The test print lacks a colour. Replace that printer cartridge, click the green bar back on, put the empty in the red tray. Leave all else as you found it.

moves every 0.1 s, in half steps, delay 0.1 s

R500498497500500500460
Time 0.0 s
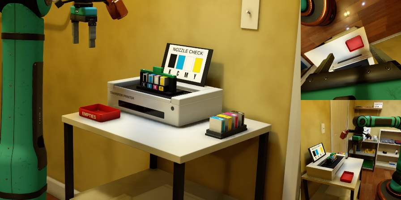C514 R439557682500600500442500581110

R518500506501500498500
R547506517505498493500
R584512533510494485500
R617516547519492477500
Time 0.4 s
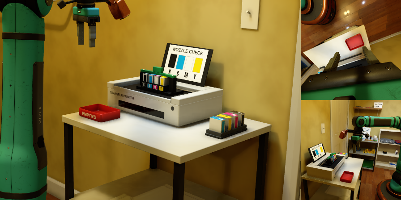C514 R443558684502600501441500581070

R636520554524488470500
R647522560528488466500
R650524563529486464500
R651526565530486463500
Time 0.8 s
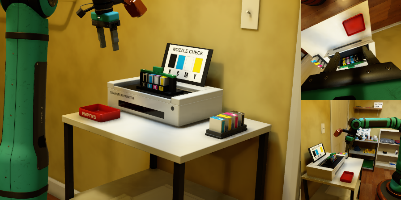C514 R464562693516598513437500577070

R649528565532486464500
R645532564532486464500
R628534557529488469500
R606536550523490477500
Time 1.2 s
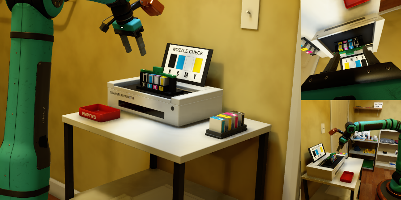C514 R487567704532590531431500572070

R574532539515494484500
R548526526
R524518515
R512510505
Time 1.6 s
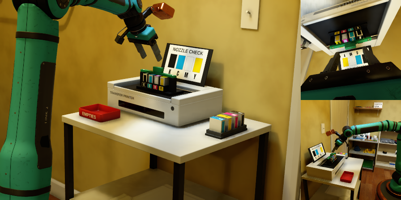C514 R499572710538584539428500570070

hold
hold
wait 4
R498494496
hold
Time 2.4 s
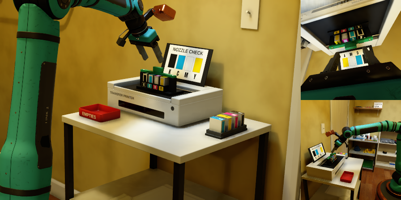C514 R500573710538584539428500570070

hold
hold
R501502498
R514522509
R525546520
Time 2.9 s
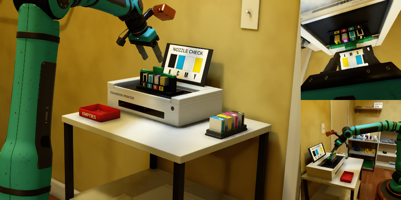C514 R500573710538584539428500570070

R528556526
R525550523
R514532514
R508514506503498500500
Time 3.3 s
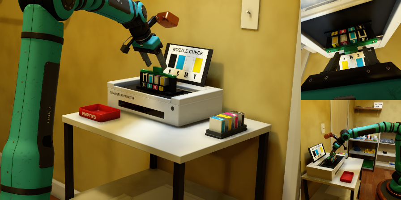C514 R504581714538584539428500570070

hold
hold
R500496497500500500500
hold
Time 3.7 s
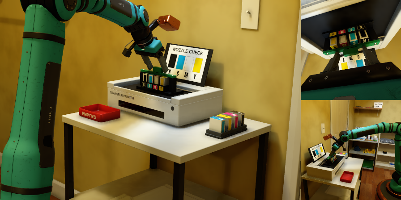C514 R505583715538584540428500569070

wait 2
R500496497500500500460
R500496497500500500460
R500496497500500500460
R500498497500500500460
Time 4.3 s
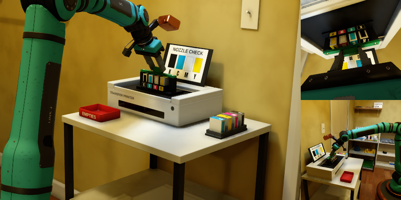C514 R505583715538584539428500569043

R500498497500500500490
R500498497500500500490
R500498497500500500490
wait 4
R500482497
R498466493
R493448471
R484448440
R475482404
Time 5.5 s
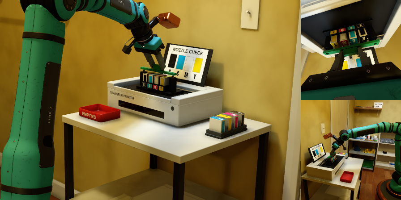C514 R505580714538584539428500569043

R467522377
R463560363
R463584360
R465600367
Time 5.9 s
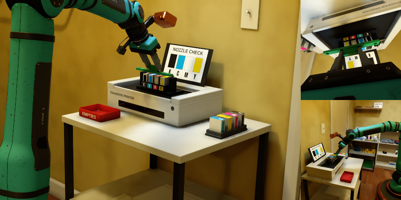C514 R500580698538583540428500569043

R467612374
R471624388
R474630403
R479626428
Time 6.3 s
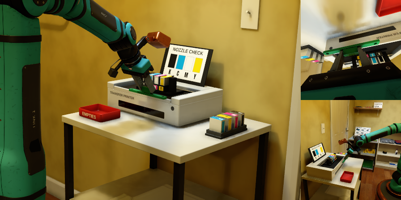C514 R495598678538583540428500569043

R485614452
R492588472
R496560486
R498532493
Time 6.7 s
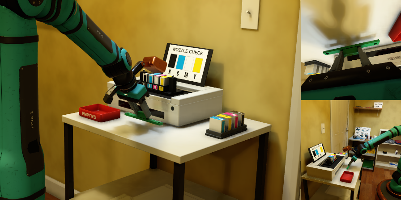C514 R493617669538584540428500569043

hold
hold
hold
R498498499
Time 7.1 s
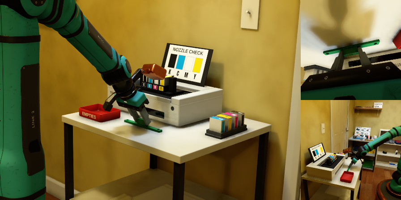C514 R492621668538584539428500569043

hold
R498498499500500500527
hold
hold
hold
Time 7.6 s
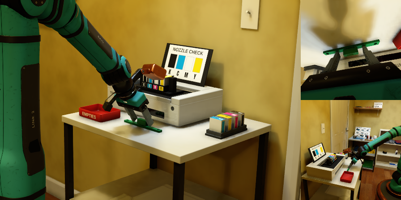C514 R492621668538584539428500569070

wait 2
R501466498
R502434504500494500500
R504406517503476500500
R507398532503456500500
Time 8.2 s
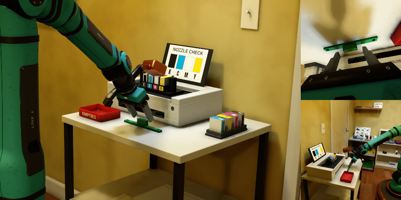C514 R493616668537584540427500568070

R513404543501442499500
R515410552501434499500
R516418560503430500500
R516422565504428499500
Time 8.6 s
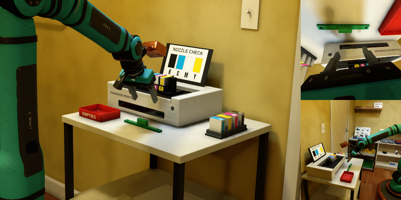C514 R494601675524584549410500543070

R518426568504426500500
R518426571504424500500
R519430572504424501500
R522434573504424499500
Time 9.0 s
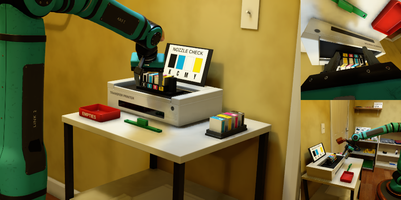C514 R497590686502583555400500505070

R522438574504424500500
R524442576502424500500
R525450577502424502500
R527458579502424502500
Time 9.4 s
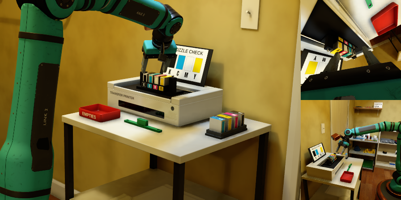C514 R501580698480583553407501464070

R526478575501432503500
R527500568501442503500
R520520550502460501500
R512528529
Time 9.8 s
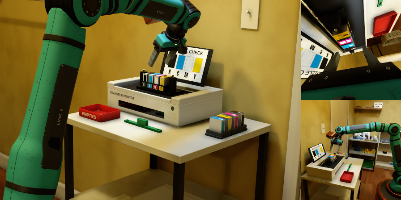C514 R505577711462582542426500433070

R504522511
hold
hold
hold
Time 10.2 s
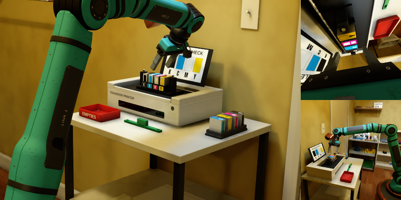C514 R506581713459582540430501428070

hold
hold
R500524497
R500548497
R501560498
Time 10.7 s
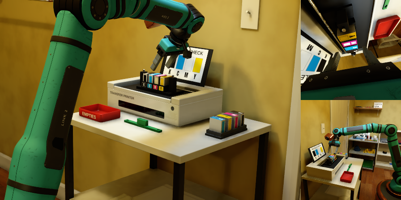C514 R506581713459582540430501428070

R500554497
R500532497
hold
hold
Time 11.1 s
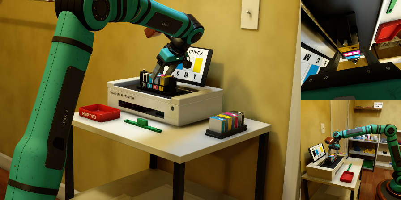C514 R506591713459582540430500428070

hold
hold
R500498497500500500460
R500496497500500500460
R500496497500500500460
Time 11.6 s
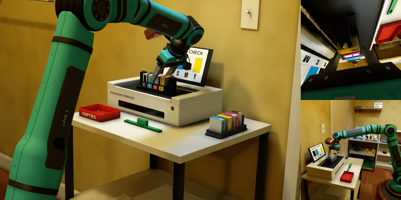C514 R506591713459582540430500428064

R501496498500500500460
R500498500500500500490
R498498499500500500490
R498498499500500500490
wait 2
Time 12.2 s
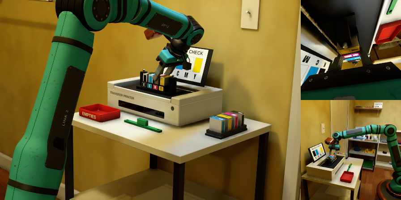C514 R506591713459582540430500428047

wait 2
R501468498
R501438498
R502394494500508500500
R505366491501516498500
R509350476501534498500
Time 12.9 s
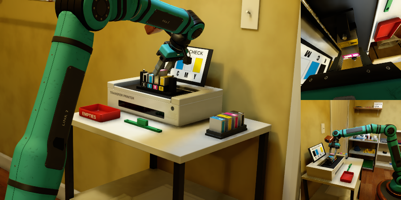C514 R506584713458582539430499429047

R516350457501548498500
R524372424501560498500
R530404395503566499500
R536454371501568498500
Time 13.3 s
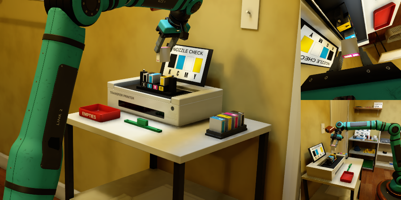C514 R509562708469582548416500446047

R539498358500568500500
R539540357500568500500
R540568361500568498500
R539588367498568498500
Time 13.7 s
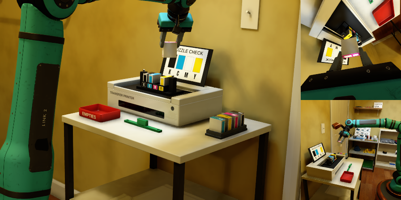C514 R514558688488582556402499480047

R536602373498570498500
R533614382498570498500
R530622390498570498500
R529630399497568499500
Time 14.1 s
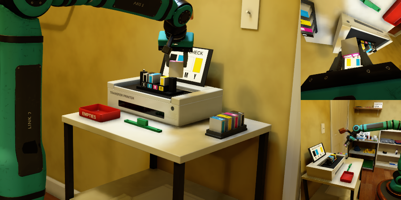C514 R521573668510582557402499518047

R525636409499566498500
R522642422499562498500
R516640437499554498500
R511626456499538498500
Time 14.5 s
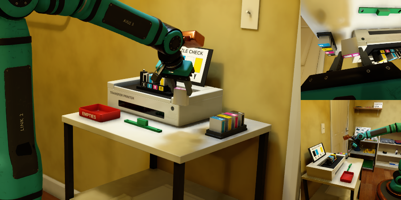C514 R525594653529582550415499552047

R505604473499522499500
R501576487
R500552494
R497528497
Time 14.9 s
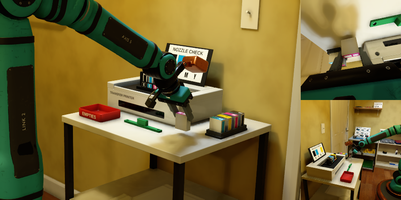C514 R527612647538582543425500566047

hold
hold
hold
hold
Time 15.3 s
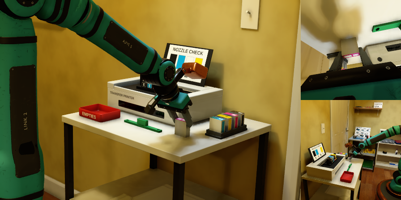C514 R527616647538582543425500566047

hold
hold
R500498500
hold
hold
R499498499500500500523
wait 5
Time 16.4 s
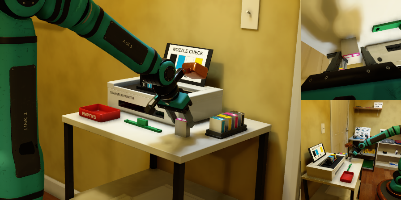C514 R527616647538582543425500566069

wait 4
R500466500
R509434502
R543410514
R581410526
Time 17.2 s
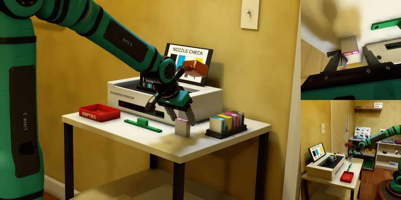C514 R527612648538582543425500566070

R617426540500502500500
R639444546
R646464549500502500500
R645480548
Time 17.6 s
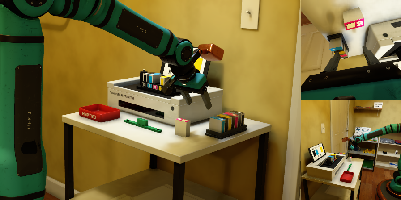C514 R542600653538582543425500567070

R626500541
R604514533
R567522521
R539524510501502498500
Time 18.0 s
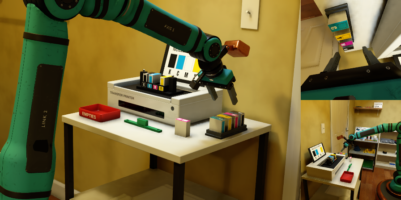C514 R563599660538582542426500567070

R514518505
R504508501
hold
hold
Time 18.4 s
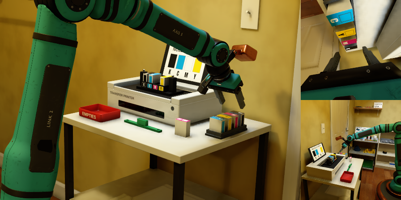C514 R568602662538582542426500567070

hold
R498526499
R497554500
R497568500500502500500
R497560500
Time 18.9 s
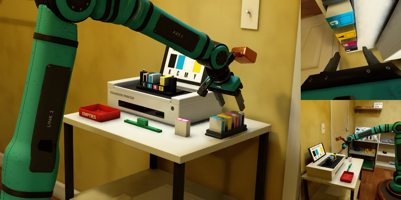C514 R568605662538582542426500568070

R498536499
hold
hold
hold
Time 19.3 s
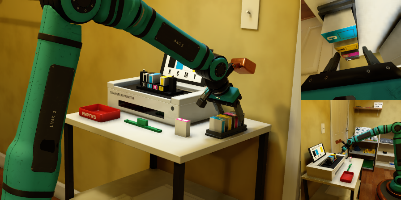C514 R568613662539582542427500568070

hold
R498498499500500500460
R498498499500500500460
R498498499500500500460
R498498499500500500460
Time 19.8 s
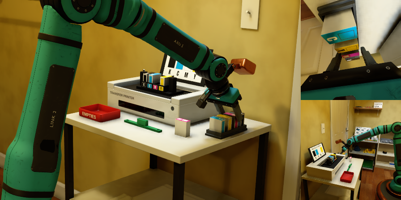C514 R568614662539582542427500568049

R498498499500500500490
R498498499500500500490
R498498499498500499490
hold
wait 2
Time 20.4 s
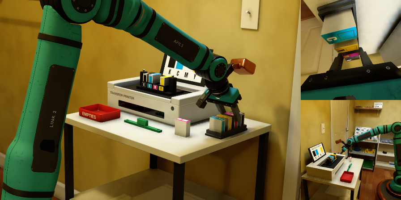C514 R568614662539582542427500568047

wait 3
R498468499
R497434500500502500500
R488390508500518500500
R475366518500536500500
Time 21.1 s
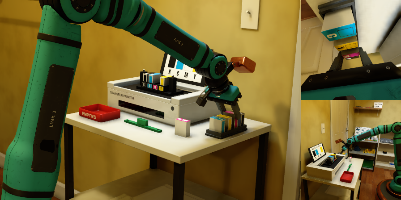C514 R568611662539582541427500568047

R459366534500552500500
R448378544501562498500
R437394555501568498500
R424404565501574498500
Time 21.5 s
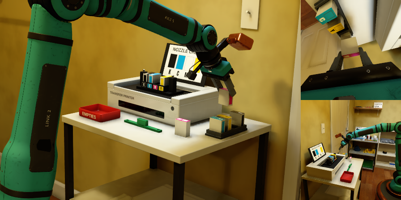C514 R563591666547582532444500583047

R410412574499578497500
R400420580498582499500
R394428585498582500500
R389440588500582500500
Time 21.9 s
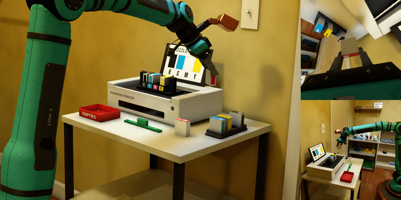C514 R550577677556582510483500598047

R385450591500582500500
R382460591500582500500
R377474594498582501500
R377488594498582501500
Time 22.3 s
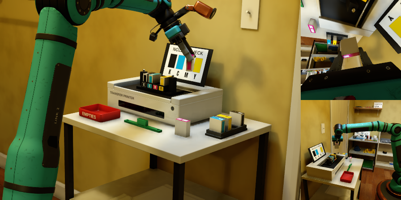C514 R532568692555582485527499596047

R385506589498572501500
R401526578498556501500
R427538556498536504500
R455540532499520504500
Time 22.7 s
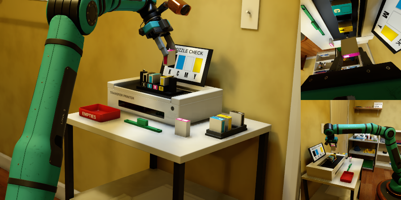C514 R514567707546581464563499578047

R478532513
hold
hold
hold
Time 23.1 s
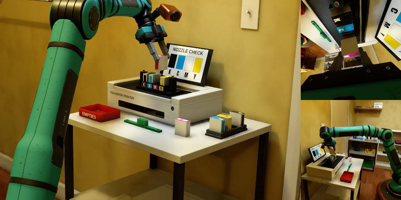C514 R509573711541582460570500572047

hold
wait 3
R501496496
hold
hold
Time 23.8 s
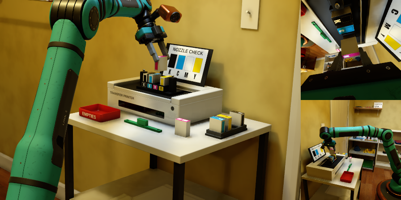C514 R509574711541582460569500572047

hold
R500500497
R500522497
R500546497501502498500
R500560497
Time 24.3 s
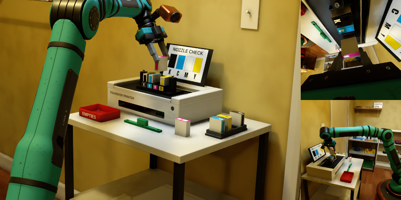C514 R509574711541582460570500572047

R500558497
R500540497500500500500
hold
hold
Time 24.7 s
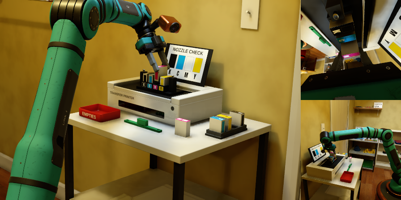C514 R509584711541582460570500571047

hold
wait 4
R498498499
R498504496
R498508496
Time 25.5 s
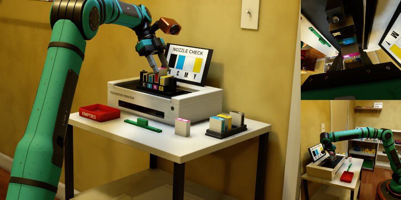C514 R509585711541582460570500571047

R498510496
R500510497
R500510497
R500512497
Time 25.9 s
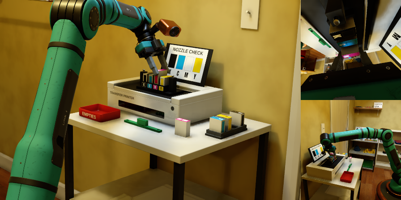C514 R509587711541582460570500571047

R500512497
R500512497
R500512497
R500510497
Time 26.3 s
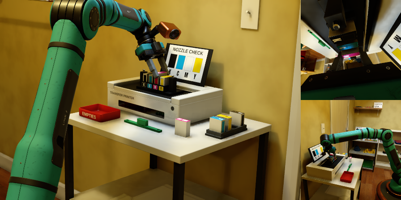C514 R509589711541582460570500571047

R500510497
R498508499
hold
hold
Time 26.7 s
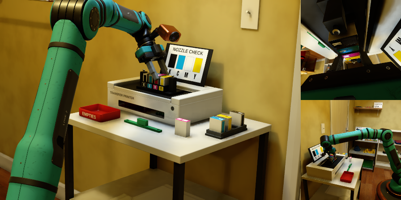C514 R509591711541582460570500571047

R500500497
hold
hold
R500498497500500500523
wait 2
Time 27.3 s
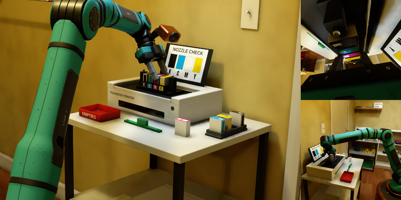C514 R509591711541582460570500571048

hold
hold
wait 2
R500464497
R499430494502496501500
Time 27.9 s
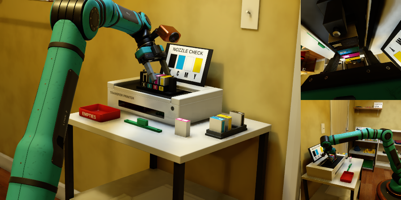C514 R509591711541582460570500571070

R495398481502480501500
R486392463502460501500
R477416438502442501500
R467452419500430500500
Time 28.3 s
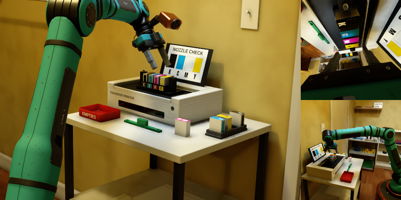C514 R508577708545582465561500580070

R463494407500426500500
R460520403503424500500
R458540407503424501500
R458550409503424501500
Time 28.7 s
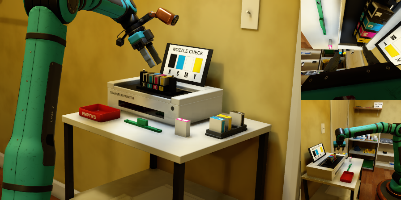C514 R502576694555582486524500597070

R459560412501424502500
R460566416500424502500
R460570420500424502500
R461572422502422502500
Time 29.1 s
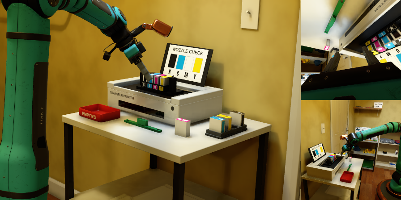C514 R496586681555583509483501598070

R462576423502422502500
R463580426502424502500
R468584434501434503500
R475582444502448501500
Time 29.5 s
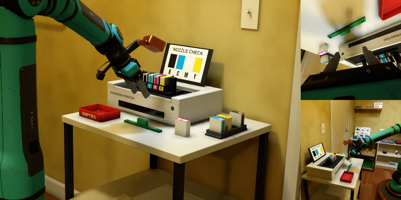C514 R490599669546583531443500582070

R486568461502466501500
R495550479
R499530492
hold
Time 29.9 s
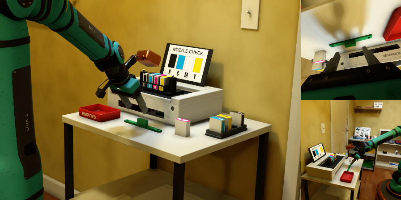C514 R488610663539583540429500570070

hold
hold
hold
R508516506
R516534515
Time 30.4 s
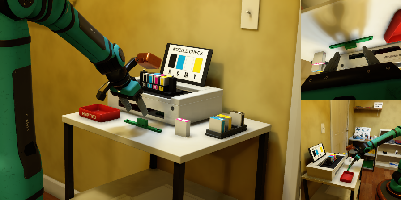C514 R488611663538583540428500570070

R524548522
R522548523
R519540518
R514530514500498500500
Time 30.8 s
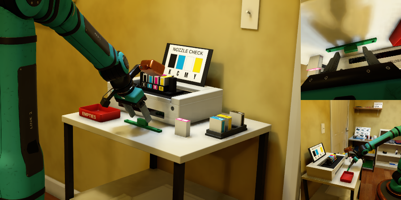C514 R491618667538584539429500570070

R509518508
hold
R500500500500500500500
hold
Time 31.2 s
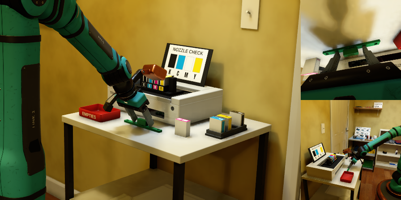C514 R493622668538584540428500569070

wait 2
R500498497500500500460
R500498497500500500460
R500498497500500500460
R498496499500500500460
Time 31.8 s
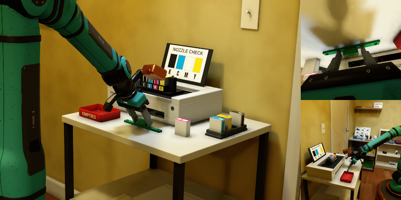C514 R493622668538584539428500569049

R498496499500500500490
R498496499500500500490
R500498497500500500490
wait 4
R500462503
R502426510
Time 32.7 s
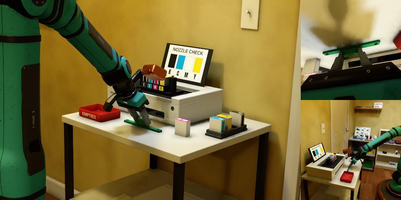C514 R493622668538584539428500569043

R509386530
R515366551
R522362577
R526366597
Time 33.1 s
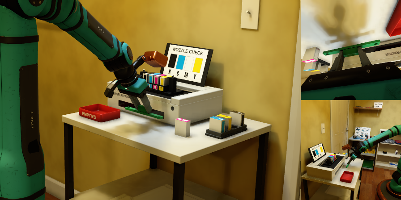C514 R494608672538584539428500570043

R529376612
R533388623
R535400633
R536414636
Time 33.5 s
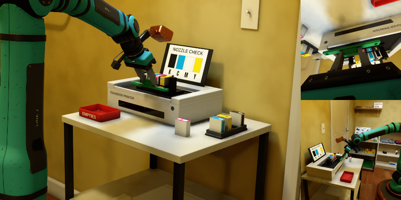C514 R498588689538584539428500570043

R535438627
R530464611
R521492575
R511512543
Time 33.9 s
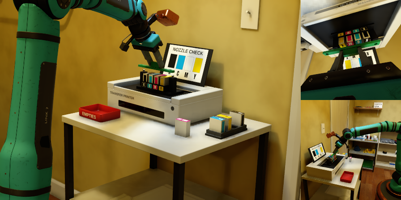C514 R504577710538584539428500570043

R504514517
hold
hold
hold
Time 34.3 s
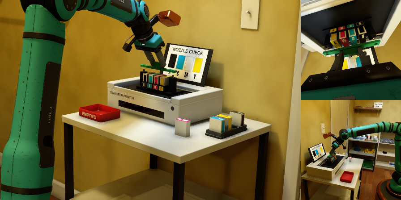C514 R505579715538584539428500569043

hold
R500500497
R500504497
R500508497
R500510497
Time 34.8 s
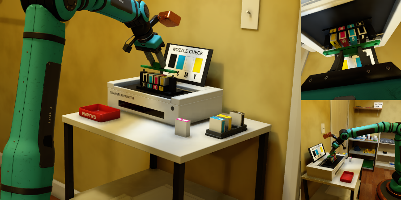C514 R505580715538584539428500569043

R500510497
R500510497
R500510497
R500510497
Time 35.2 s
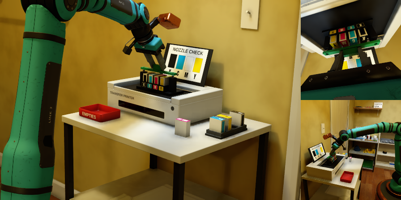C514 R505582715538584539428500569043

R498510496
R498510496
R500510497
R500512497499500502500
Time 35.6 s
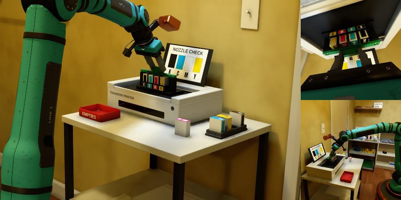C514 R505583715538584539428500570043

R500516497
R500520497
R500522497
R500522497
R500518497
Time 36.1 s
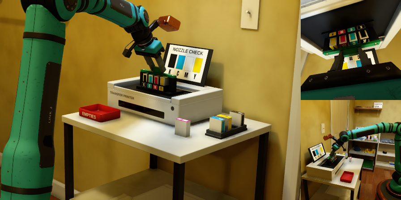C514 R505584715538583540428500569043

R500514497
R500510497
R500504497
R500500497
R500496497
R500494497
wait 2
R500496497499500502527
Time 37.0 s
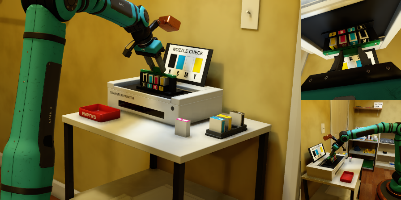C514 R505584715538584539428500569043

R500498497
hold
hold
hold
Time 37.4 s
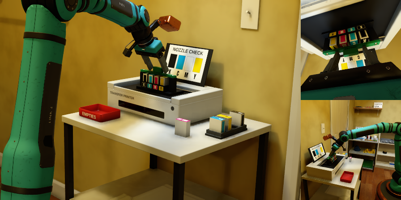C514 R505584715537584539428500569070

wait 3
R488468477
R477444452
R477434408
R488450370500498500500
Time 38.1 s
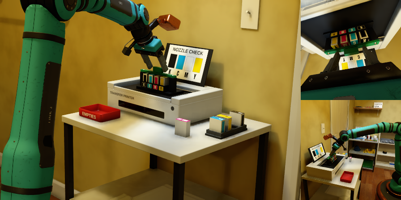C514 R504581713537584539428500569070

R507484345
R523512335499496502500
R534536335
R541552338499496502500
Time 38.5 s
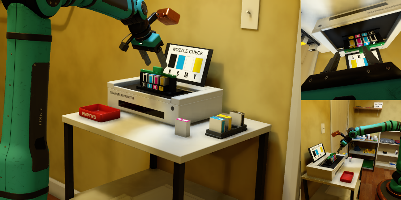C514 R504576692537584539427500569070

R543562342
R549570346
R550578352497498500500
R554586361
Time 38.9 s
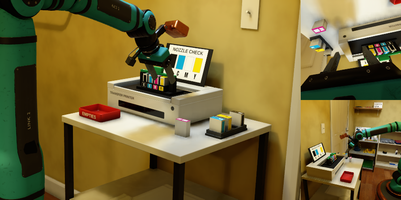C514 R511585667535585540426499567070

R551586379497498500500
R547582403
R536568436
R527552465
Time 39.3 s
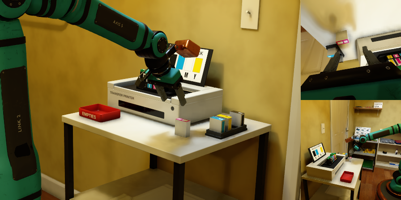C514 R519599647534585540425499566070

R515530487
R507514495500500500500
hold
hold
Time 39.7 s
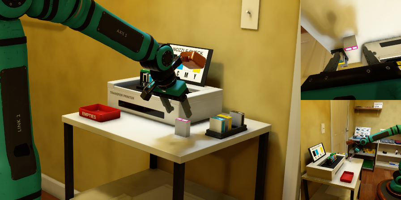C514 R523606643534585539425500566070

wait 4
R497498500
hold
hold
hold
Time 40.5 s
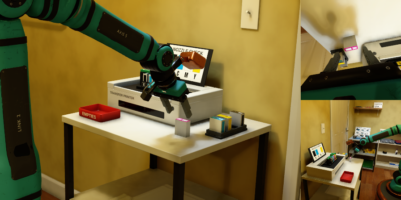C514 R523606643534585540425500566070

R510522512500498500500
R518544525
R524556530499498501500
R519550526
R512530514
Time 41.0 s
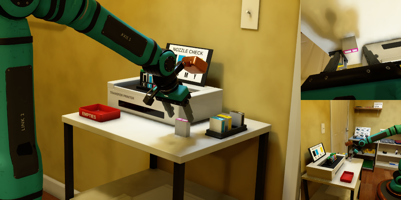C514 R525612646534585540424500565070

hold
hold
hold
hold
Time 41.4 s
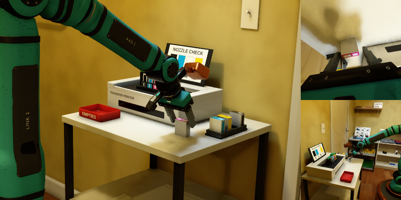C514 R526616648533586539424500565070

R499498499500500500460
R499498499500500500460
R499498499500500500460
R499498499501500499490
R499498499501500499490
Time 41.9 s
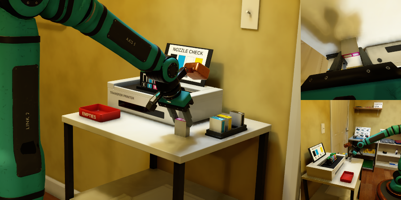C514 R526616648533586539424500565047

R499498499500500500490
hold
hold
hold
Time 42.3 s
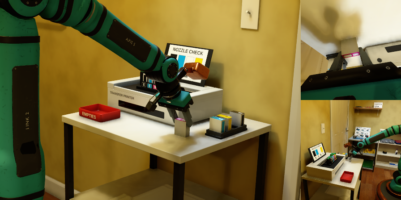C514 R526616648534586539424500565047

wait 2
R488472507500498500500
R472448518
R438432540501492499500
R407436561501486499500
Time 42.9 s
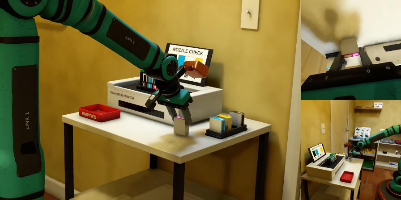C514 R525613649533586539424500565047

R381448577500480500500
R370456585500478500500
R366464589501478501500
R363470587501476501500
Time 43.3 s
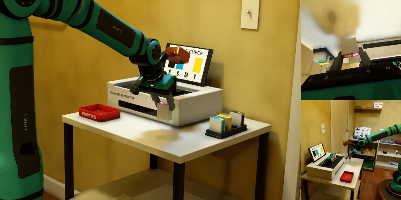C514 R509604660531585542419501558047

R362474588501476502500
R362478589501476502500
R361482591501476502500
R360486590501476502500
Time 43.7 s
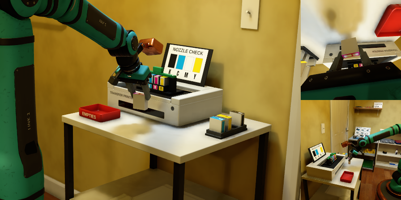C514 R488600674526585545412501548047

R361492590501476502500
R365496586501478502500
R378506577501482502500
R398514564501486502500
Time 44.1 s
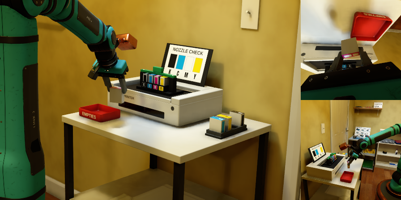C514 R466598688520585548407501537047

R430520543
R459524526
R479516512
hold
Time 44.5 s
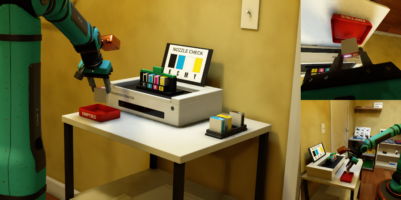C514 R453601697516586549405500531047

hold
hold
hold
R501520497
R503542497
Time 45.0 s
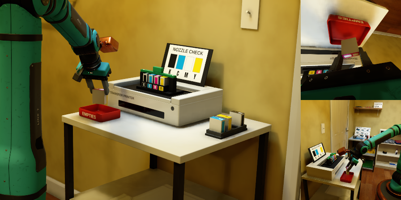C514 R452603697516585549405500531047

R503556497
R501556497
R501544497
R500532496
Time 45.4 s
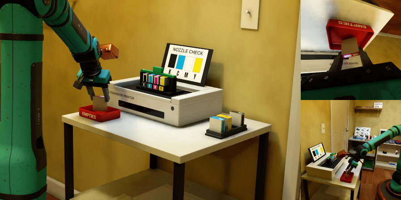C514 R452610697516586549405500531047

R501518497
hold
R499500498
hold
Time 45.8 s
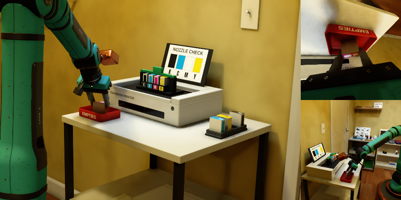C514 R452615697516585549405500531047

hold
R499498498500500500523
hold
hold
hold
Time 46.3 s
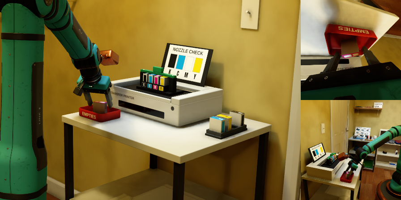C514 R452615697516586549405500531070

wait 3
R494462483
R489426465
R485384452
R483364448
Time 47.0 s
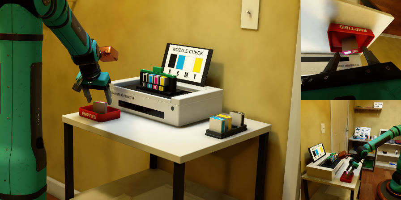C514 R452609695516586549405500531070

R485374456
R489398465
R493436479
R497466488
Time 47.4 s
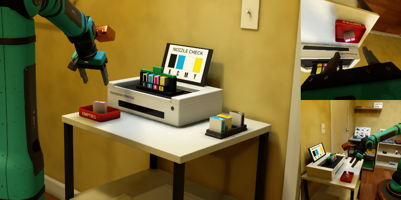C514 R449590688516585549405500531070

hold
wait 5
R500496496
hold
hold
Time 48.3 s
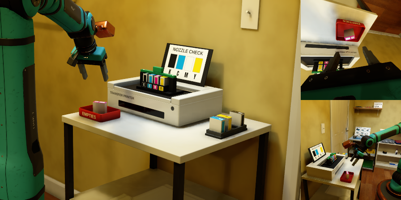C514 R449588687516586549405500531070

hold
hold
hold
hold
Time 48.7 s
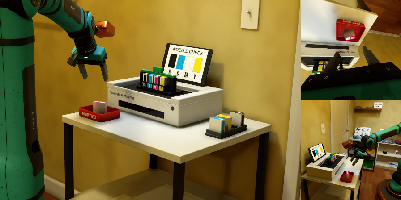C514 R449588687516586549405500531070

hold
hold
hold
hold
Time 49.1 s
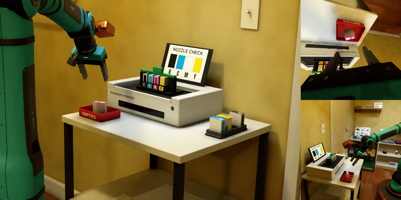C514 R449588687516586549405500531070

done
